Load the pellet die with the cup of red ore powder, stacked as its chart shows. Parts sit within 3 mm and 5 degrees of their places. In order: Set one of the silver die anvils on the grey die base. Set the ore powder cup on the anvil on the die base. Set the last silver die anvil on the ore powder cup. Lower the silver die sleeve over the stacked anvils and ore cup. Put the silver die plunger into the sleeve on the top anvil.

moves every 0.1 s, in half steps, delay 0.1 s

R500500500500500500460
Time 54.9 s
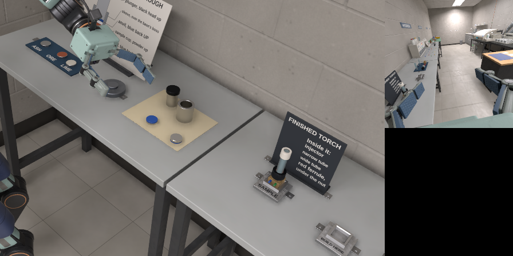C539 R485662481567529432434482427138e372584520

R505508504499500502460
R514518509499500504460
R529534519498496506460
R544550531497494507460
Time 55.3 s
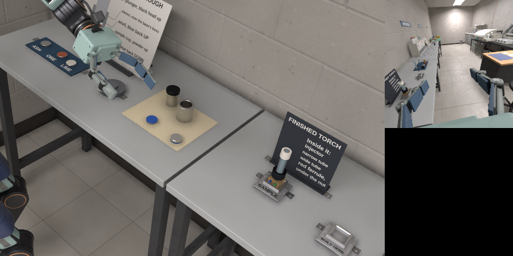C539 R486664482566530432434480427118e375584521

R550560544500488511466
R552566556506482513500
R547568562512478515500
R543566567513476516500
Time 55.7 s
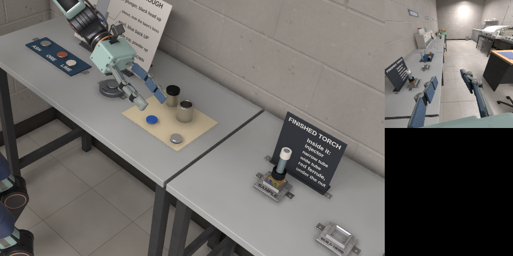C539 R498679493570537439444476421070e388587528

R540564570515474518500
R537562573516472519500
R533556572515472518500
R530554573515472518500
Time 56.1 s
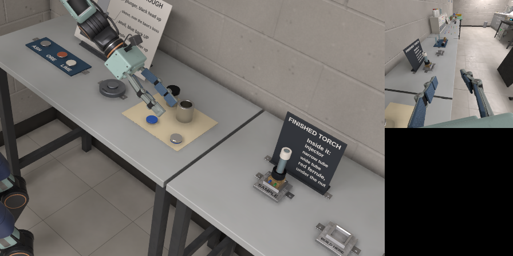C539 R506693509574553458463479409070e396589532

R528556574516472521500
R526556574516472521500
R523554570514474520500
R522554568514474520500
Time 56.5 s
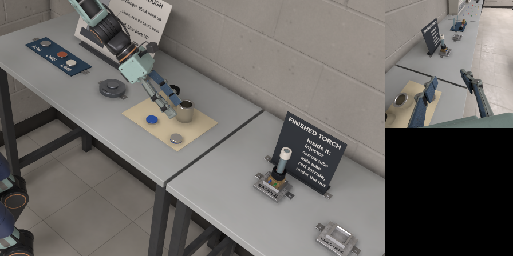C539 R512704523572566477483485403070e403592534

R522556566514474520500
R519558563513474522500
R514564554513476522500
R511572540511478521500
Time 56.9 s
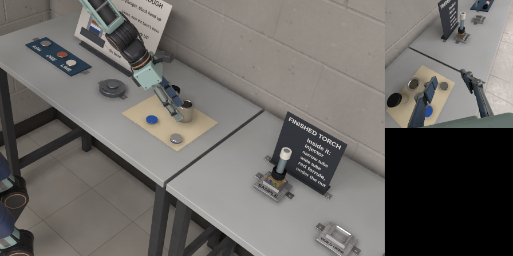C539 R516718539561579499506495400070e412597537

R508580520507486515500
R504586508502494507500
R500570500500498500500
R501544496
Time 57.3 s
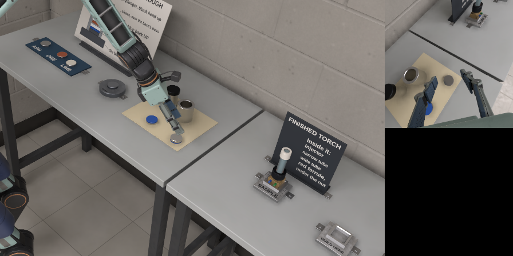C539 R517734543553585507514499401070e426606532

R501520498
R499508504
hold
hold
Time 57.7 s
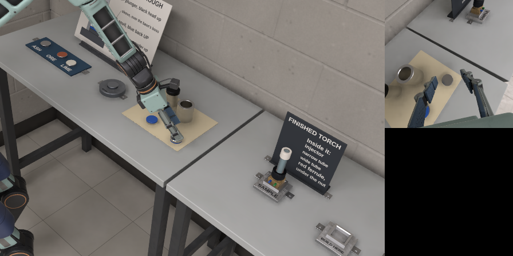C539 R517740543554584508515500401070e431610521

R500502500
R502510505
R505522510502502501500
R506532513e522524498
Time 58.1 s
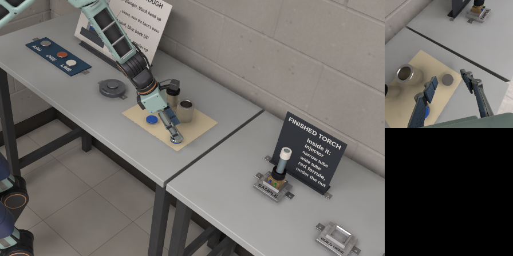C539 R518742544553584508515500401070e432611520

R504536512e525528495
R501530509e521524489
R501520503e514516486
R500510500
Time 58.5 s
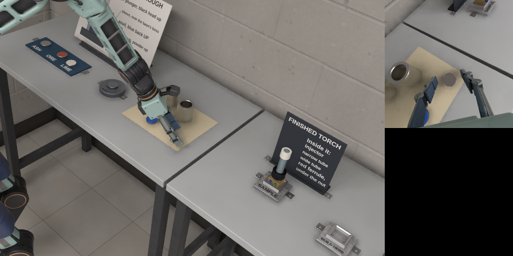C539 R518749546553584508514501401070e437616519

hold
hold
hold
R500500500500500500462
hold
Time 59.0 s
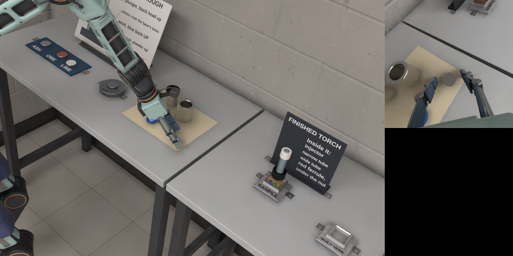C539 R518750546553584508514501401070e438617518

hold
hold
hold
hold
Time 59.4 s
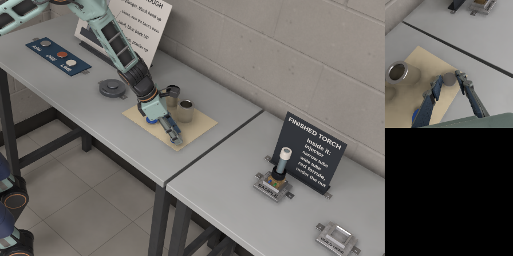C539 R518750546553584508514501401042e438617518

R500490500
R500476500500500500491
R489458511500496500500
R473444526500492500500
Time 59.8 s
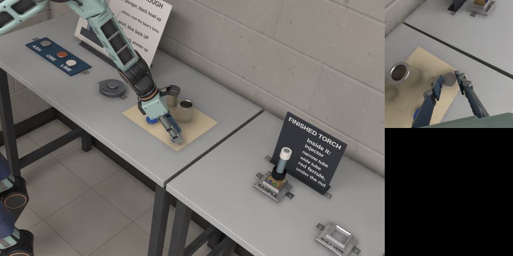C539 R518748546553584508514501401039e436615519

R457444546500488500500
R442462559500484500500
R432482569500480500500
R429494572500480500500
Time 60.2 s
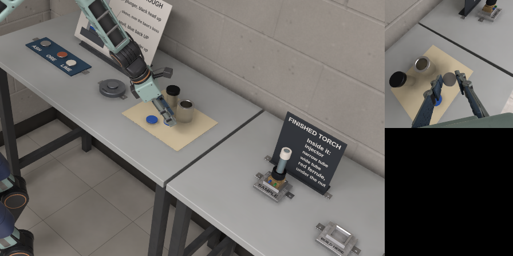C539 R509737555553584513523501403039e427606524

R427500575499478502500
R430502574499476502500
R427502575502476501500
R429500572502476501500
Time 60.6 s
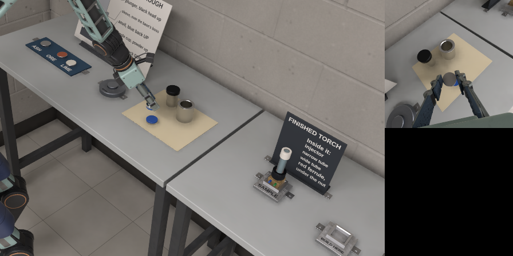C539 R493736571550584521539500408039e423603524

R430500572500476500500
R429502576500476500500
R426502577502478501500
R428502573502480501500
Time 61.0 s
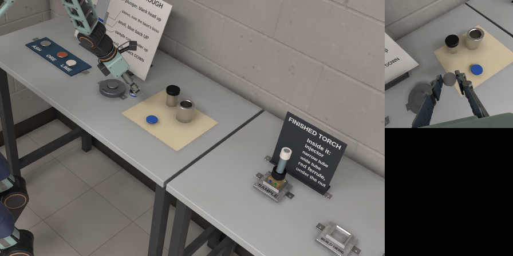C539 R478736587545584530554500416039e422603526

R432508569500482500500
R436514564500484500500
R449518551502488501500
R472518530502492501500
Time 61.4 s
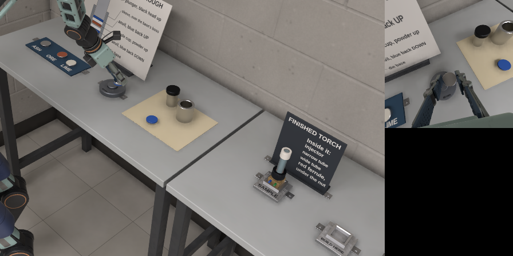C539 R464737601542584535564500424039e423604532

R486516514
R496508505
hold
hold
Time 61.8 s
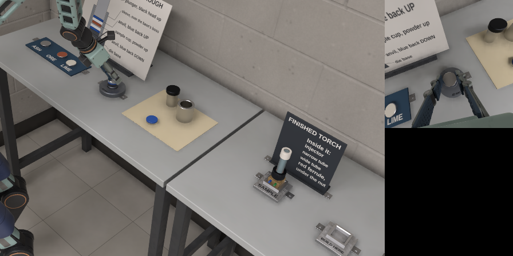C539 R458741607540584538568501427039e427607534

R500504496
R498512493
R498514495
R499510497
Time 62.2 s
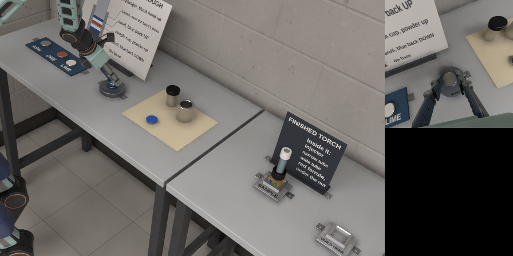C539 R458743606540584538568501427039e428608534

hold
R498504499499500502531
hold
hold
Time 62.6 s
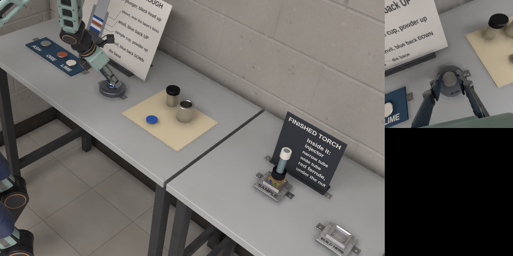C539 R458744606539584538568501427047e429609534

hold
hold
hold
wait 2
R500482500
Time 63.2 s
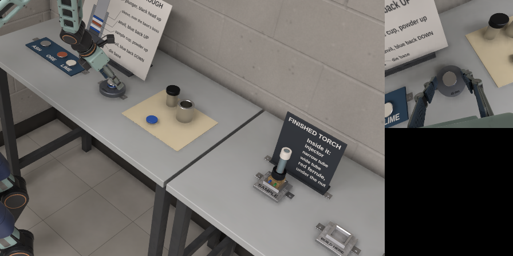C539 R458744606539584538568501427070e429610534

R494464504500498500500
R473450522500490500500
R451446539500486500500
R430462555498482499500
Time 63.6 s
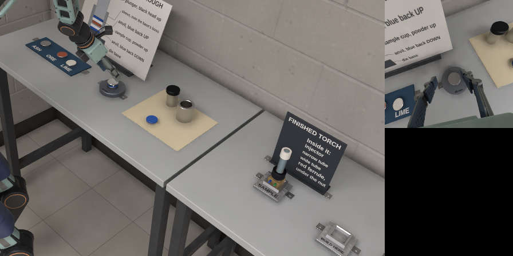C539 R454736609537584539571501430070e422604534

R418484566498478499500
R415500569500474500500
R414506570499474502500
R414508570499474502500
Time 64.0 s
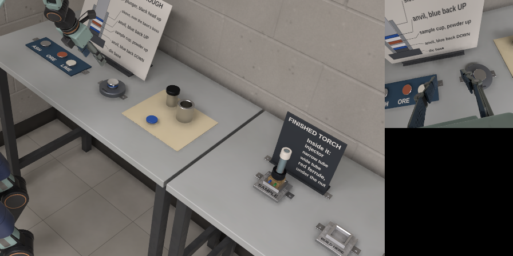C539 R436733623531584544582500443070e414600542

R412508570499472502500
R415508569500474500500
R415510567500476500500
R419514564499478502500
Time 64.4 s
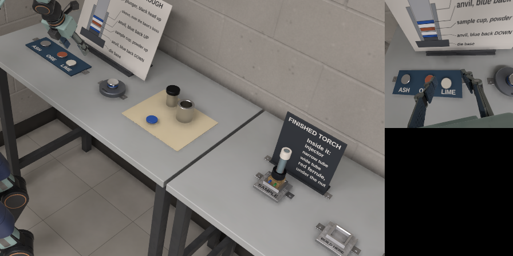C539 R417735638521585549592500460070e412602553

R428520556499482502500
R451522539502488501500
R473522522502492501500
R488512508
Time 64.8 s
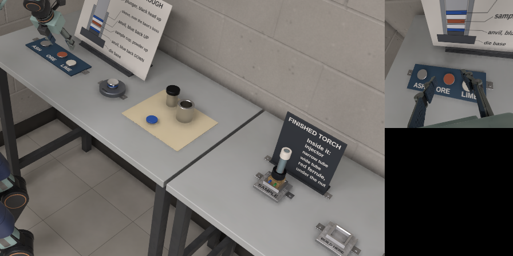C539 R403739648515585550596500471070e411607564

R497504503
hold
hold
R501510503
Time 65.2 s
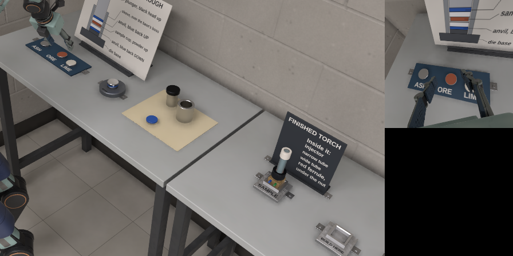C539 R403740649514585551596501472070e412609565

R503522503498500499500
R504532506
R504534506
R502528501
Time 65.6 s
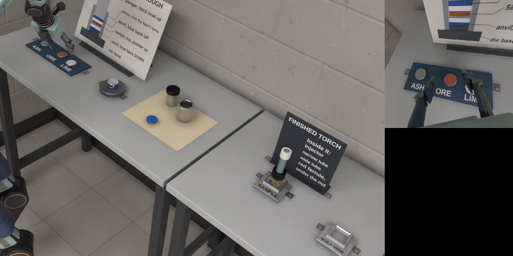C539 R403744650514585550596500472070e415613568

R500518500
R500508500
hold
hold
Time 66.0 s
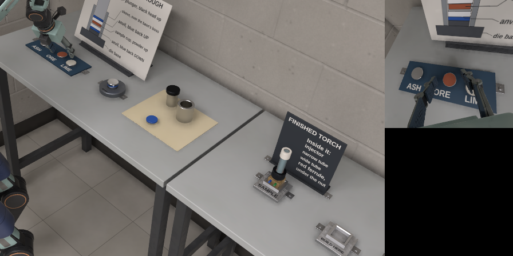C539 R404749650514585550596500472070e418617570

hold
R500500500499500502463
hold
hold
hold
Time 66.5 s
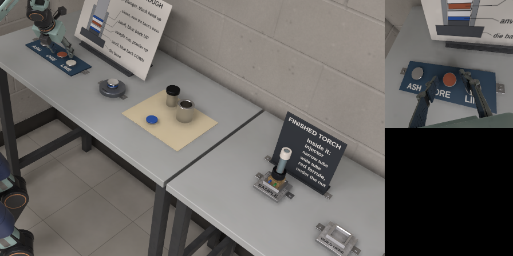C539 R403749650514585550596501472057e418617570

hold
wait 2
R500500500500500500494
R500492500
R500478500
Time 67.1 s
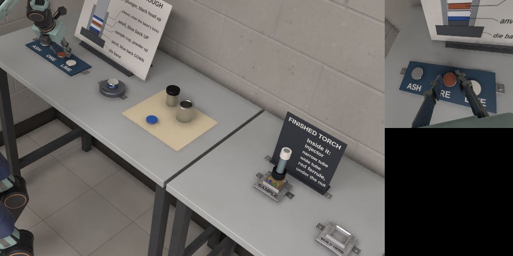C539 R404748650514586550596501472039e418617570

R507460492500502500500
R522442481500508500500
R542440467500514500500
R560456452500518500500
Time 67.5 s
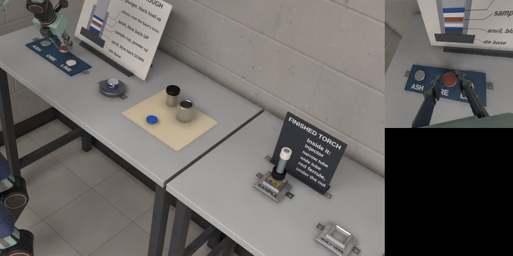C539 R407739647516585550595501468039e412609564

R572476444500520500500
R578488439500522500500
R577496437500524500500
R577498437499524497500
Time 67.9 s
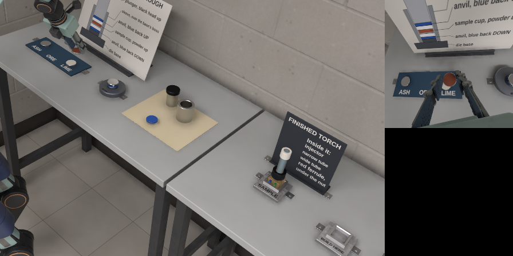C539 R423733635523585547589501454039e410602553

R577500437499524497500
R577500437500524500500
R578500435500524500500
R577502437500524500500
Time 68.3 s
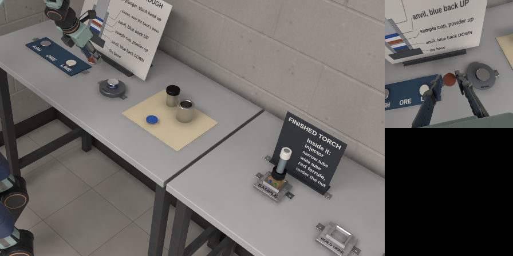C539 R440733621531585542579501439039e413600545

R574508440500520500500
R567512446500516500500
R552516457498512499500
R531520473499508497500
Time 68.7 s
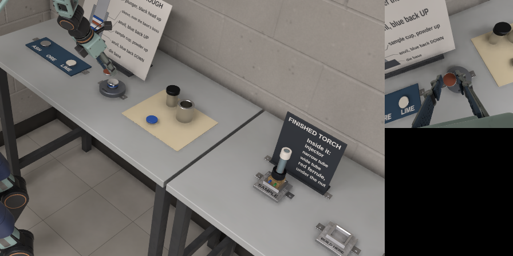C539 R454735610536585538570502429039e417600538

R515516488
R506508496500502500500
hold
hold
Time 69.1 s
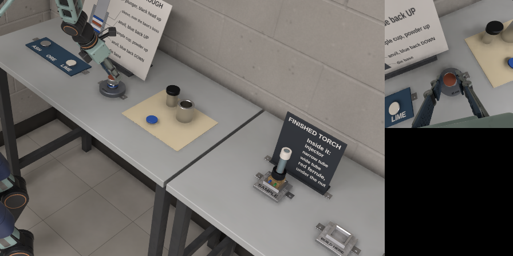C539 R458738606538585536568501426039e421603536

R498508499
R498516499
R498516499
R500510500
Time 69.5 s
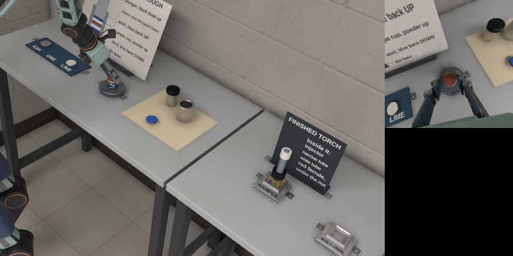C539 R458740606538585536568501426039e423604536

hold
R500502500500500500531
hold
hold
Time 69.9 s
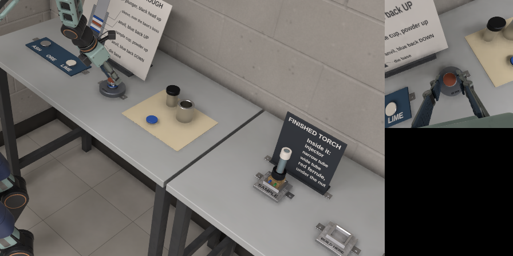C539 R458741606538585536567501426047e424605536

hold
hold
hold
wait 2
R501486498
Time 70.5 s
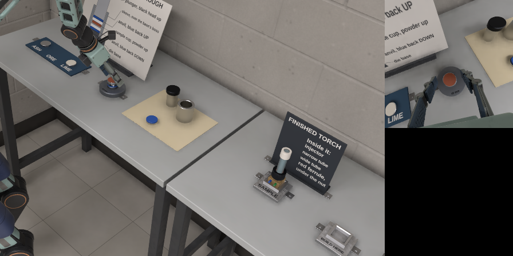C539 R458741606538585536568501426070e424605536

R505470493500502500500
R523462472500508500500
R546462451500514500500
R560478435500520500500
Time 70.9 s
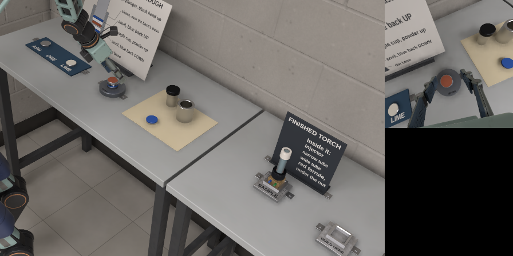C539 R460736603539585535566501424070e418601535

R566494426500522500500
R569504423500524500500
R569510423500524500500
R569512423498524499500
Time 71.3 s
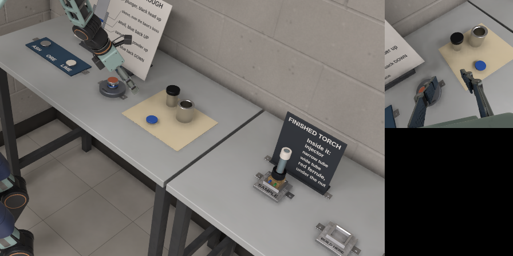C539 R476733586545585527551501414070e417599529

R566514424498524499500
R563518429500520500500
R556520435500516500500
R539522457498512499500
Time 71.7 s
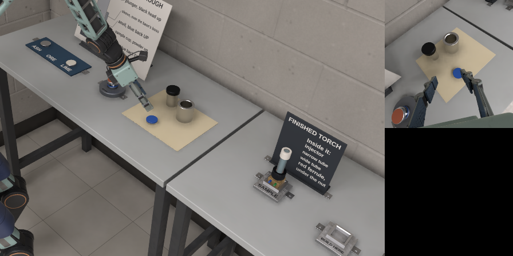C539 R491737570548585520536501407070e422602524

R521520478498508499500
R507512492
hold
hold
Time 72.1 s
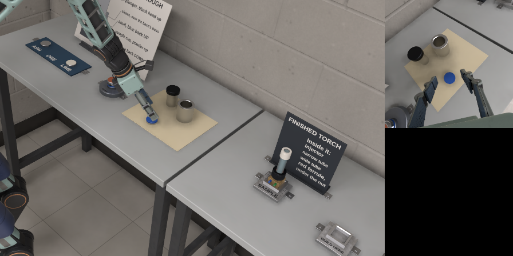C539 R495740565549586517532501405070e426605522

hold
R503512503
R509524505
R511532506
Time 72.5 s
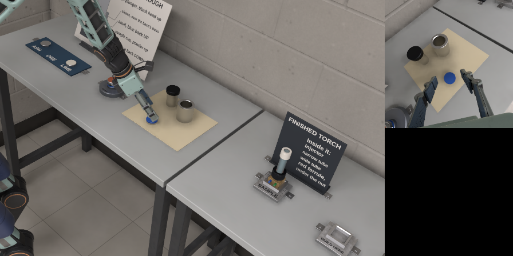C539 R495741565549585517532500405070e427606522

R507536505
R503528503
R502518501
R500508500
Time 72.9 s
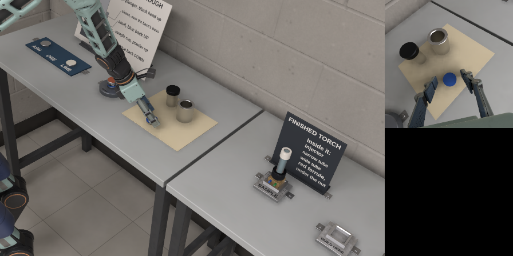C539 R497749566549586517532500405070e433612521

hold
hold
R500500500500500500462
hold
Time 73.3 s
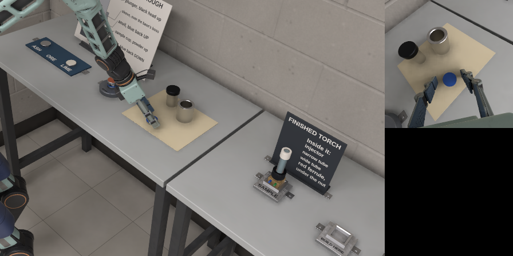C539 R497749566549585517532500405070e434613520

hold
hold
hold
hold
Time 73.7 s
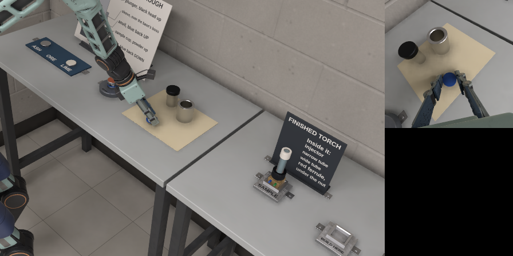C539 R497749566549585517531500405039e434613520

R500498500
R500482500500500500491
R497464503500498500500
R480444518500492500500
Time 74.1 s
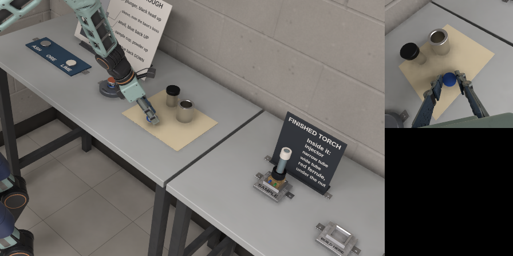C539 R497747566549585517532500405039e433612521

R465432538500486500500
R445440556500482500500
R434462569500480500500
R426482577500476500500
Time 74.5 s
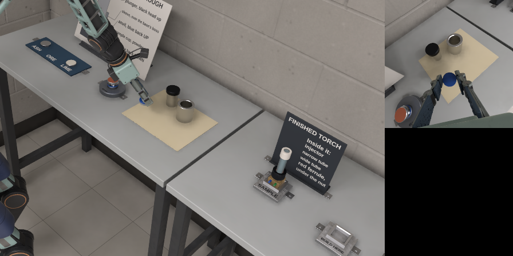C539 R488735576547585522542501409039e421602526

R424492578500474500500
R424494578500476500500
R425496577502478501500
R427504575501478503500
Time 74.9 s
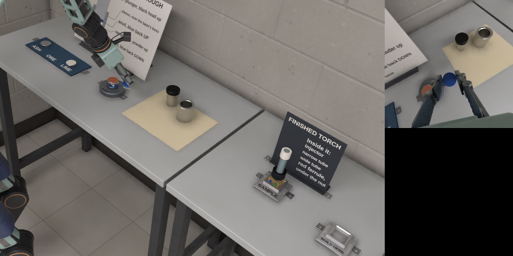C539 R471732593543585530558500418039e416598531

R436508568500482500500
R452514548500488500500
R474518524502494501500
R490512509
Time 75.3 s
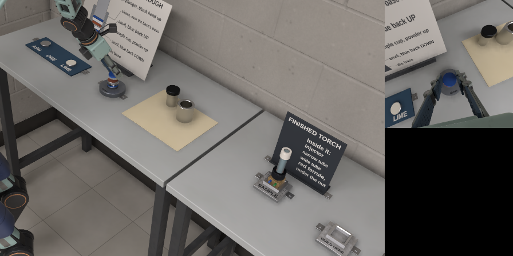C539 R458735605539585535567500425039e416600537

hold
R500498500500498500500
hold
hold
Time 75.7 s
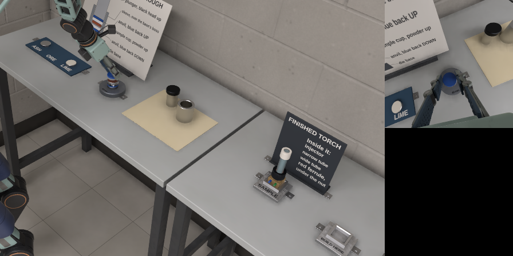C539 R458736606538585536568501426039e418601536

R500508500
R500514500
R500516500
R500510500
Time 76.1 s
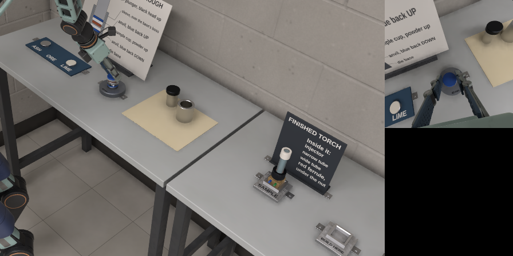C539 R458738606538585536568501426039e420602536

R500506500
R500502500500500500531
hold
R500502500
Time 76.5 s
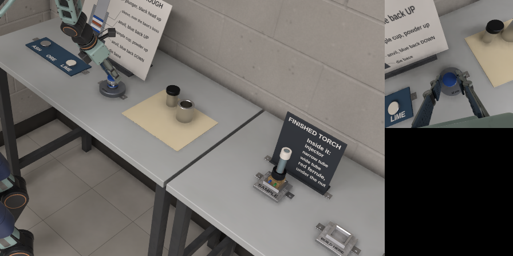C539 R458739606538585536568501426045e422604536

hold
hold
hold
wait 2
R503486499500500500507
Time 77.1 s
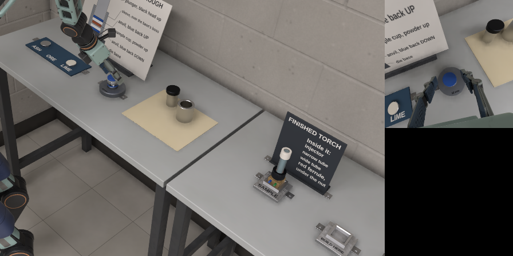C539 R458739606538585536568501426070e422604536

R505470498500502500500
R521456489500504500500
R544450478500506500500
R565460469500510500500
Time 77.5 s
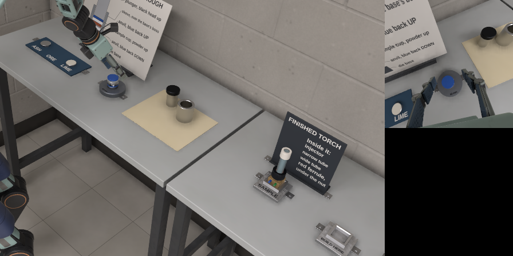C539 R462732604539585535566501425077e416599536

R580474462500512500500
R588488458500512500500
R588496458501514498500
R587500455499514497500
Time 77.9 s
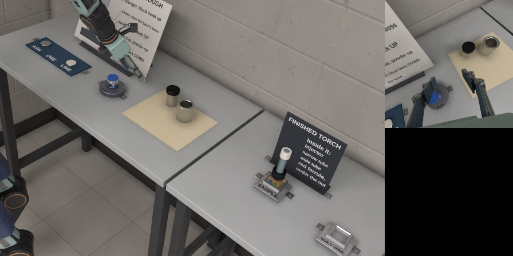C539 R479727596542585532559501420077e410596538

R591500455499514497500
R587500460501514498500
R589500456501516498500
R589500456499514497500
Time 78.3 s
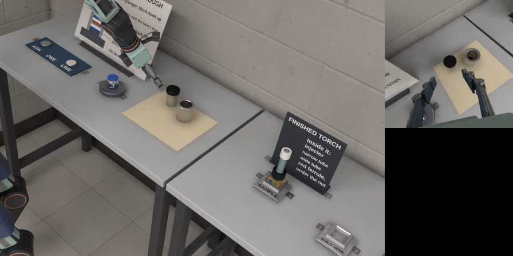C539 R499728586545585528550501414077e413600546

R588504458499514497500
R581510460501512498500
R571514464501510498500
R550516476
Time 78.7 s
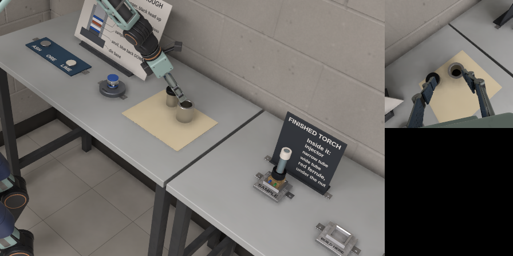C539 R517729577548584523542501409077e420607552

R526518488499504497500
R510510495
R503504499501500498500
hold
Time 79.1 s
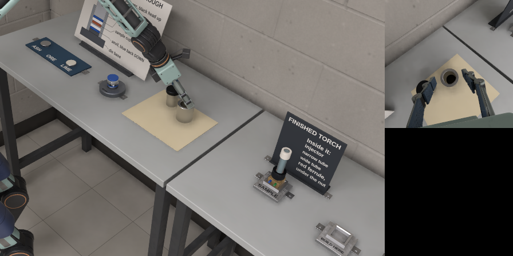C539 R522732575550584522540500408077e425612552

hold
R503510503
R507524505
R509536503
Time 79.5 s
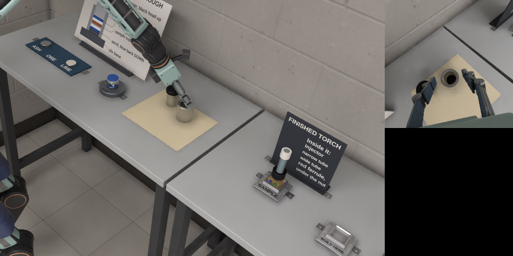C539 R523734575550584522540500408077e426612551

R509536503
R506530502
R502520501
hold
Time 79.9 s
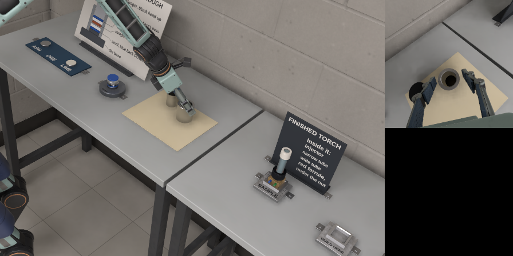C539 R524741575550584522540500408077e431616549

R500502500
hold
hold
R500500500500500500474
hold
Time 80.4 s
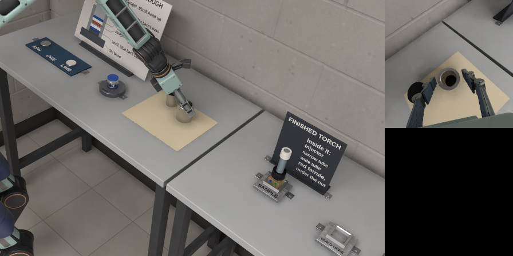C539 R524742576550584522540501408077e432617548

hold
hold
hold
hold
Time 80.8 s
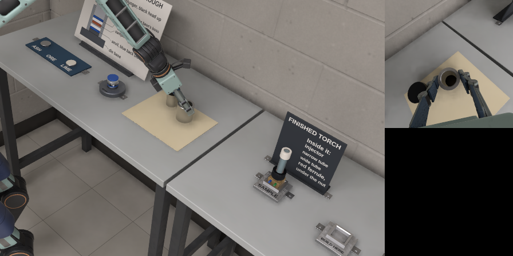C539 R524742576550584522540501408058e432617548

R500496500500500500492
R500484500
R500464500
R495434502501498498500
R487410506501496498500
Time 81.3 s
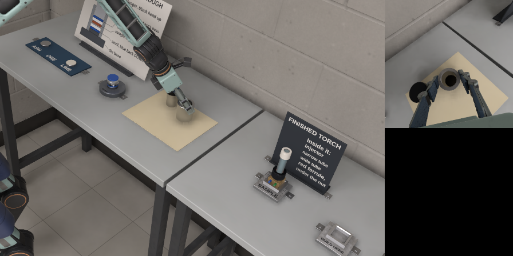C539 R524739576549584522540501408058e430616550

R472404511500492500500
R456410520500490500500
R436432529501490498500
R420454537501490498500
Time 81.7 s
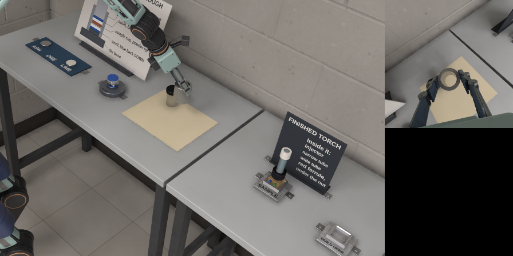C539 R520723577548584525545501410058e417606554

R411478539500488500500
R407496542500486500500
R407506542500486500500
R408506541502488501500
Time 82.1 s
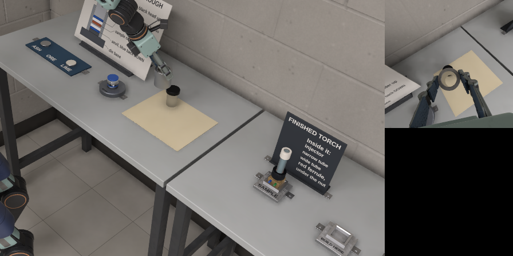C539 R500715587546584529553500415057e404597550

R408506541502488501500
R411508539500488500500
R424508533499488502500
R439506526501492503500e500492472
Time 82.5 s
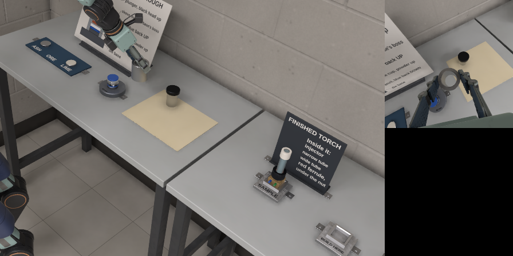C539 R482717594544584533559500420057e398593545

R445508522502494501500e518496458
R442512523500494500500e528500453
R434516529502492501500e528506466
R441520527502492501500e526508482
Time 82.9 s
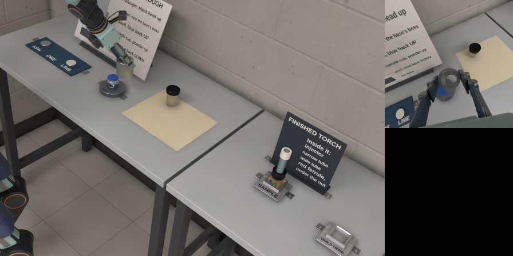C539 R467720601542584535564500423057e400592537

R458520521502494501500e527512491
R482514508501496503500e518510496
hold
R498496499
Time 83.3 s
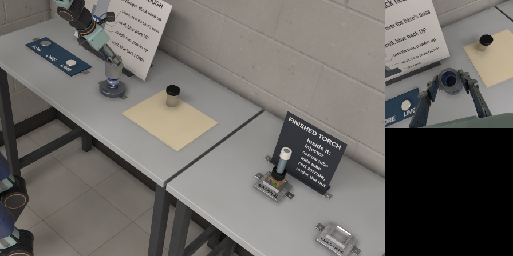C539 R458724605540584537567501426057e406594535

R496496499
hold
R498502499
R500510500
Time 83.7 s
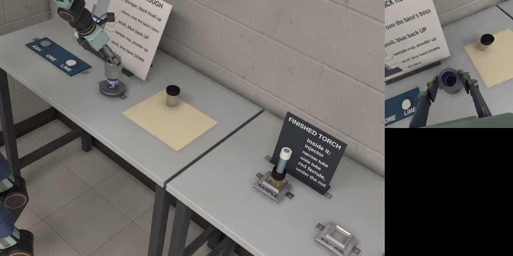C539 R458724605540584538568501426057e406594535

R500516500
R501516498
R498518499
R498524499
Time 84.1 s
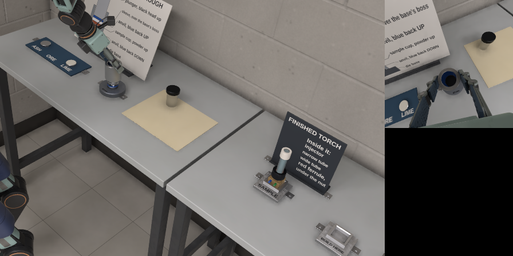C539 R458728606540584538568501426058e411596534

R499530497
R498530499500500500500
R498524499
R500516500
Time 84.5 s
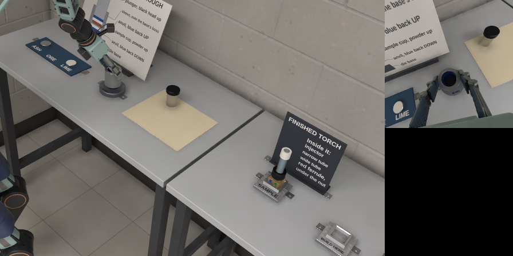C539 R458735606540584538568501426058e419601534

R498508499
hold
hold
R500506500500500500517
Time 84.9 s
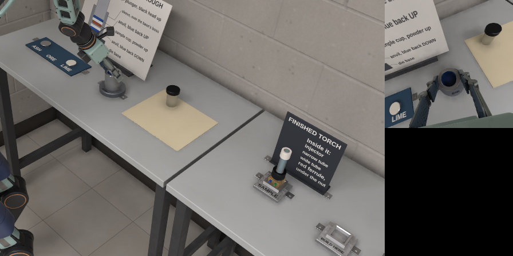C539 R458737606540583538568501426058e422603534

hold
hold
hold
hold
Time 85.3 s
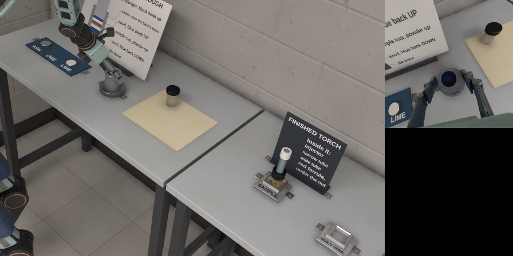C539 R458738606540583538567501426075e423604534

hold
R500492500
R500478500
R503460497500502500500
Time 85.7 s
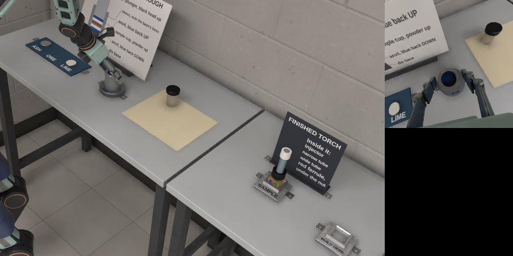C539 R458737606540583538568501426075e422603534

R512440496499504502500
R533434491499506502500
R561446486500510500500
R581466483500512500500
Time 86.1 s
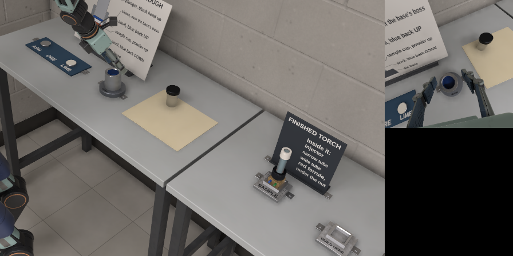C539 R461726604541584536565501424075e408595535

R585484483500512500500
R584498480501514498500e534518500
R591506474498516499500e563528474
R593510473497516501500
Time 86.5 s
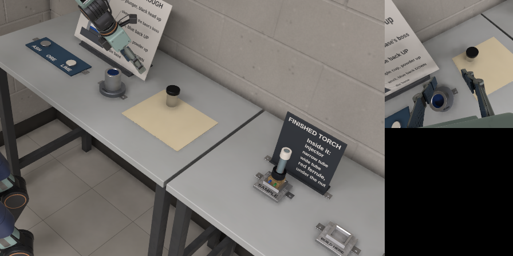C539 R479722601544584533558501419075e407595539

R594512477500516500500
R592516477500514500500
R583518478500512500500
R569520481501510498500
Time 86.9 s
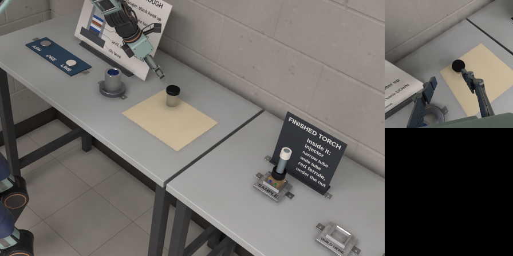C539 R500725596547584527548501412075e422604533

R544520491
R523518496499502497500
R510508497
hold
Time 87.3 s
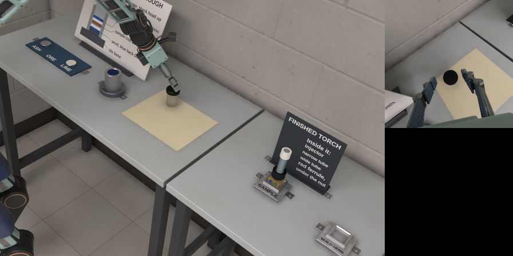C539 R511729593548584524544501410075e429609533

R501498498500500500500
hold
hold
R502510505
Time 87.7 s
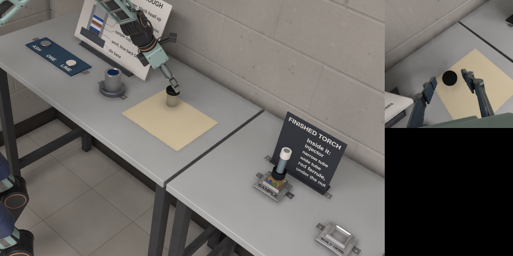C539 R511729593548584524544501410075e429610533

R506522507
R509530503
R507532503
R504528501
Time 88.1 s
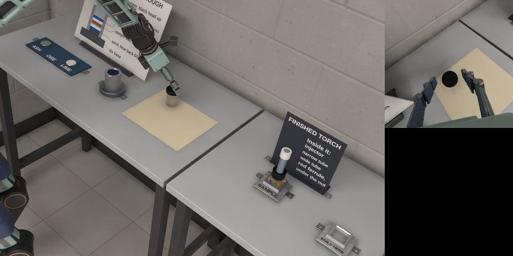C539 R512734594548584524544501410075e431612536

R501518503
hold
R500502500
hold
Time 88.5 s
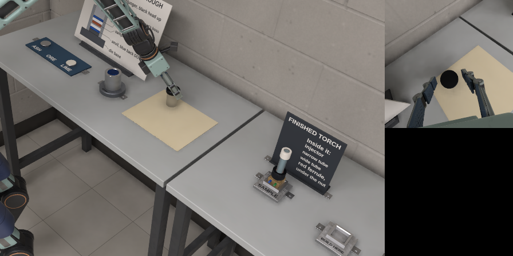C539 R512738594548584524544501410075e432614540

hold
R500500500500500500467
hold
hold
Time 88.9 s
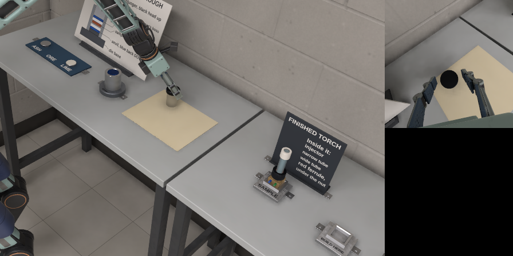C539 R512738594548584524544501410071e432614540

hold
hold
hold
R500498500
R500486500500500500491
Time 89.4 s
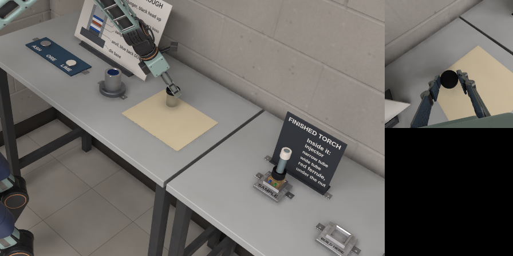C539 R512738594548584524544501410049e432614540

R497468501
R489438502501496498500
R473416505501492498500
R452416510503490499500
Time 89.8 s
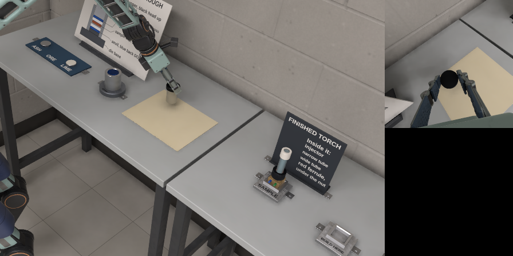C539 R512734594548584524544500410049e431611535

R430430517502488501500
R416450520500486500500
R406462523501486498500
R404476522501486498500
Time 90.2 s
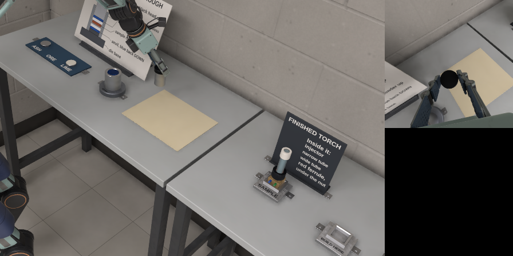C539 R500719596546584528551501414049e420601527

R399482524500484500500
R400486523500486500500
R402486523500486500500
R406492523500488500500
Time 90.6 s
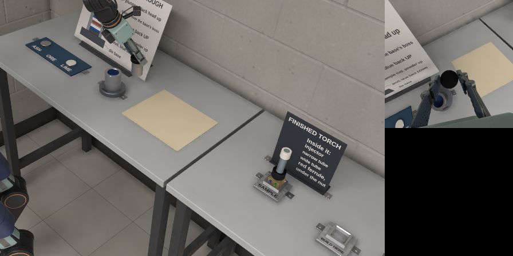C539 R479714601543584533560501420049e406593529

R421500518500492500500
R441508514502492501500
R467512507
R485510501
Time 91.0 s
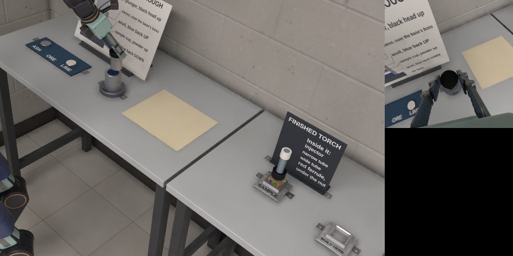C539 R460714605540584537567500426049e396589533

hold
R498496499500500500500
hold
hold
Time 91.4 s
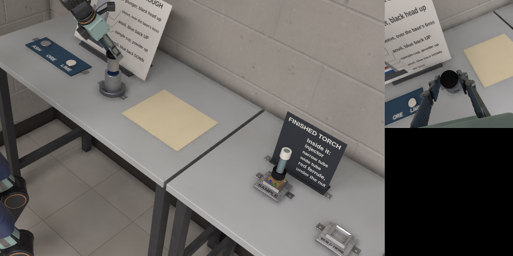C539 R458715606540584537567501426049e395589535

R501504498
R501512496
R500518496
R499520497
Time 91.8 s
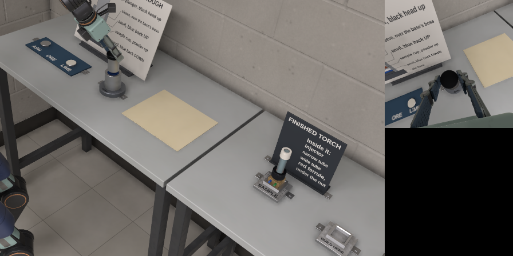C539 R458717606539584537568501426049e396590536

R499524497e532512499
R499524497
R499518497
R499512497
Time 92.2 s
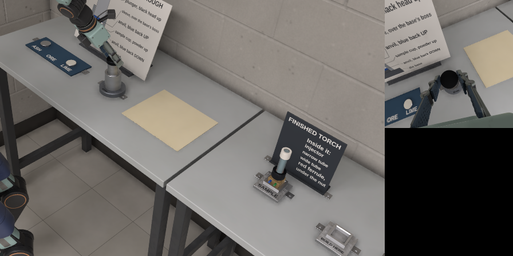C539 R458722606540584537567501426049e402592536

hold
hold
R500504500500500500517
hold
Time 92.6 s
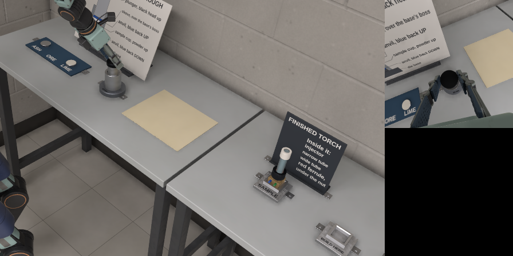C539 R458724605540584537567501426049e405593535

hold
R498500499
R498498499
R499488497
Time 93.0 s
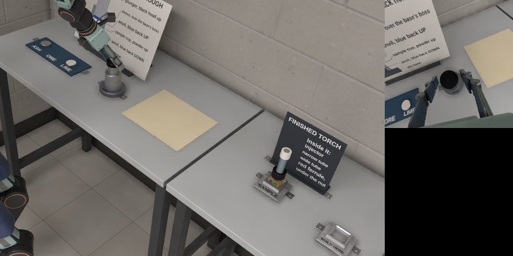C539 R458725605540584537567501426066e406594535

R497476497497500501534
R492476493495500502500
R493472497
R499472497e475490486
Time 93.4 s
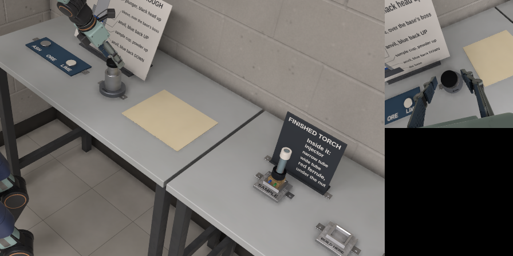C539 R457721604539585536567500426077e397591538

R498474495499500502500e495494468
R494476493499500504500e501494462
R490476492497500503500e499494463
R483470487496500505500e489492460
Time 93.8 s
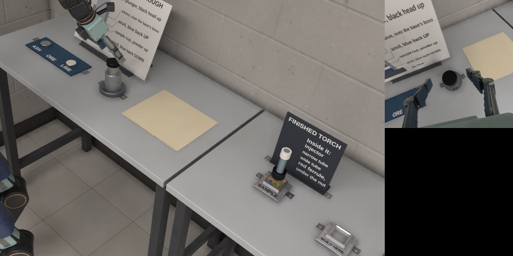C539 R457715604538585536567501426100e394589533

R478460479495500507500
R477460476495500507500
R480472484
R486484491497498503500
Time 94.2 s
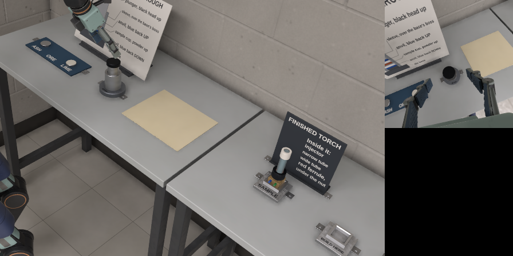C539 R453707600535588533567501426100e388586525

hold
R500498500500500500500
hold
hold
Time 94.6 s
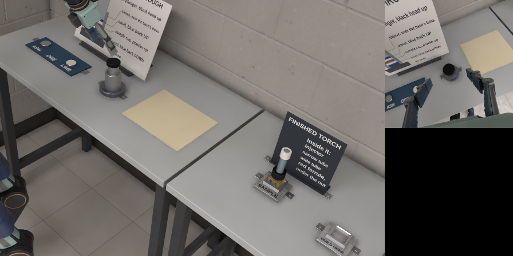C539 R451705598534588532567500426100e385586524

hold
hold
hold
hold
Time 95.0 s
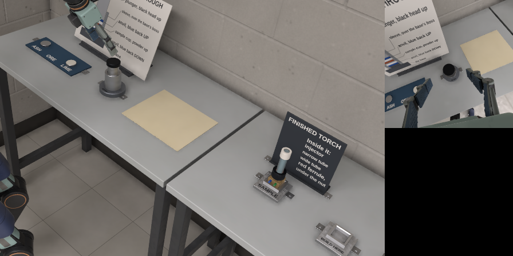C539 R451705598534588532567500426100e385586524

hold
hold
hold
hold
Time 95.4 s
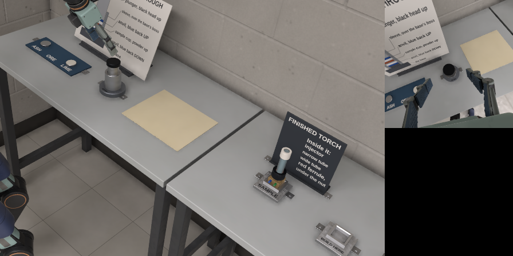C539 R451705598534588532567500426100e385586524

done
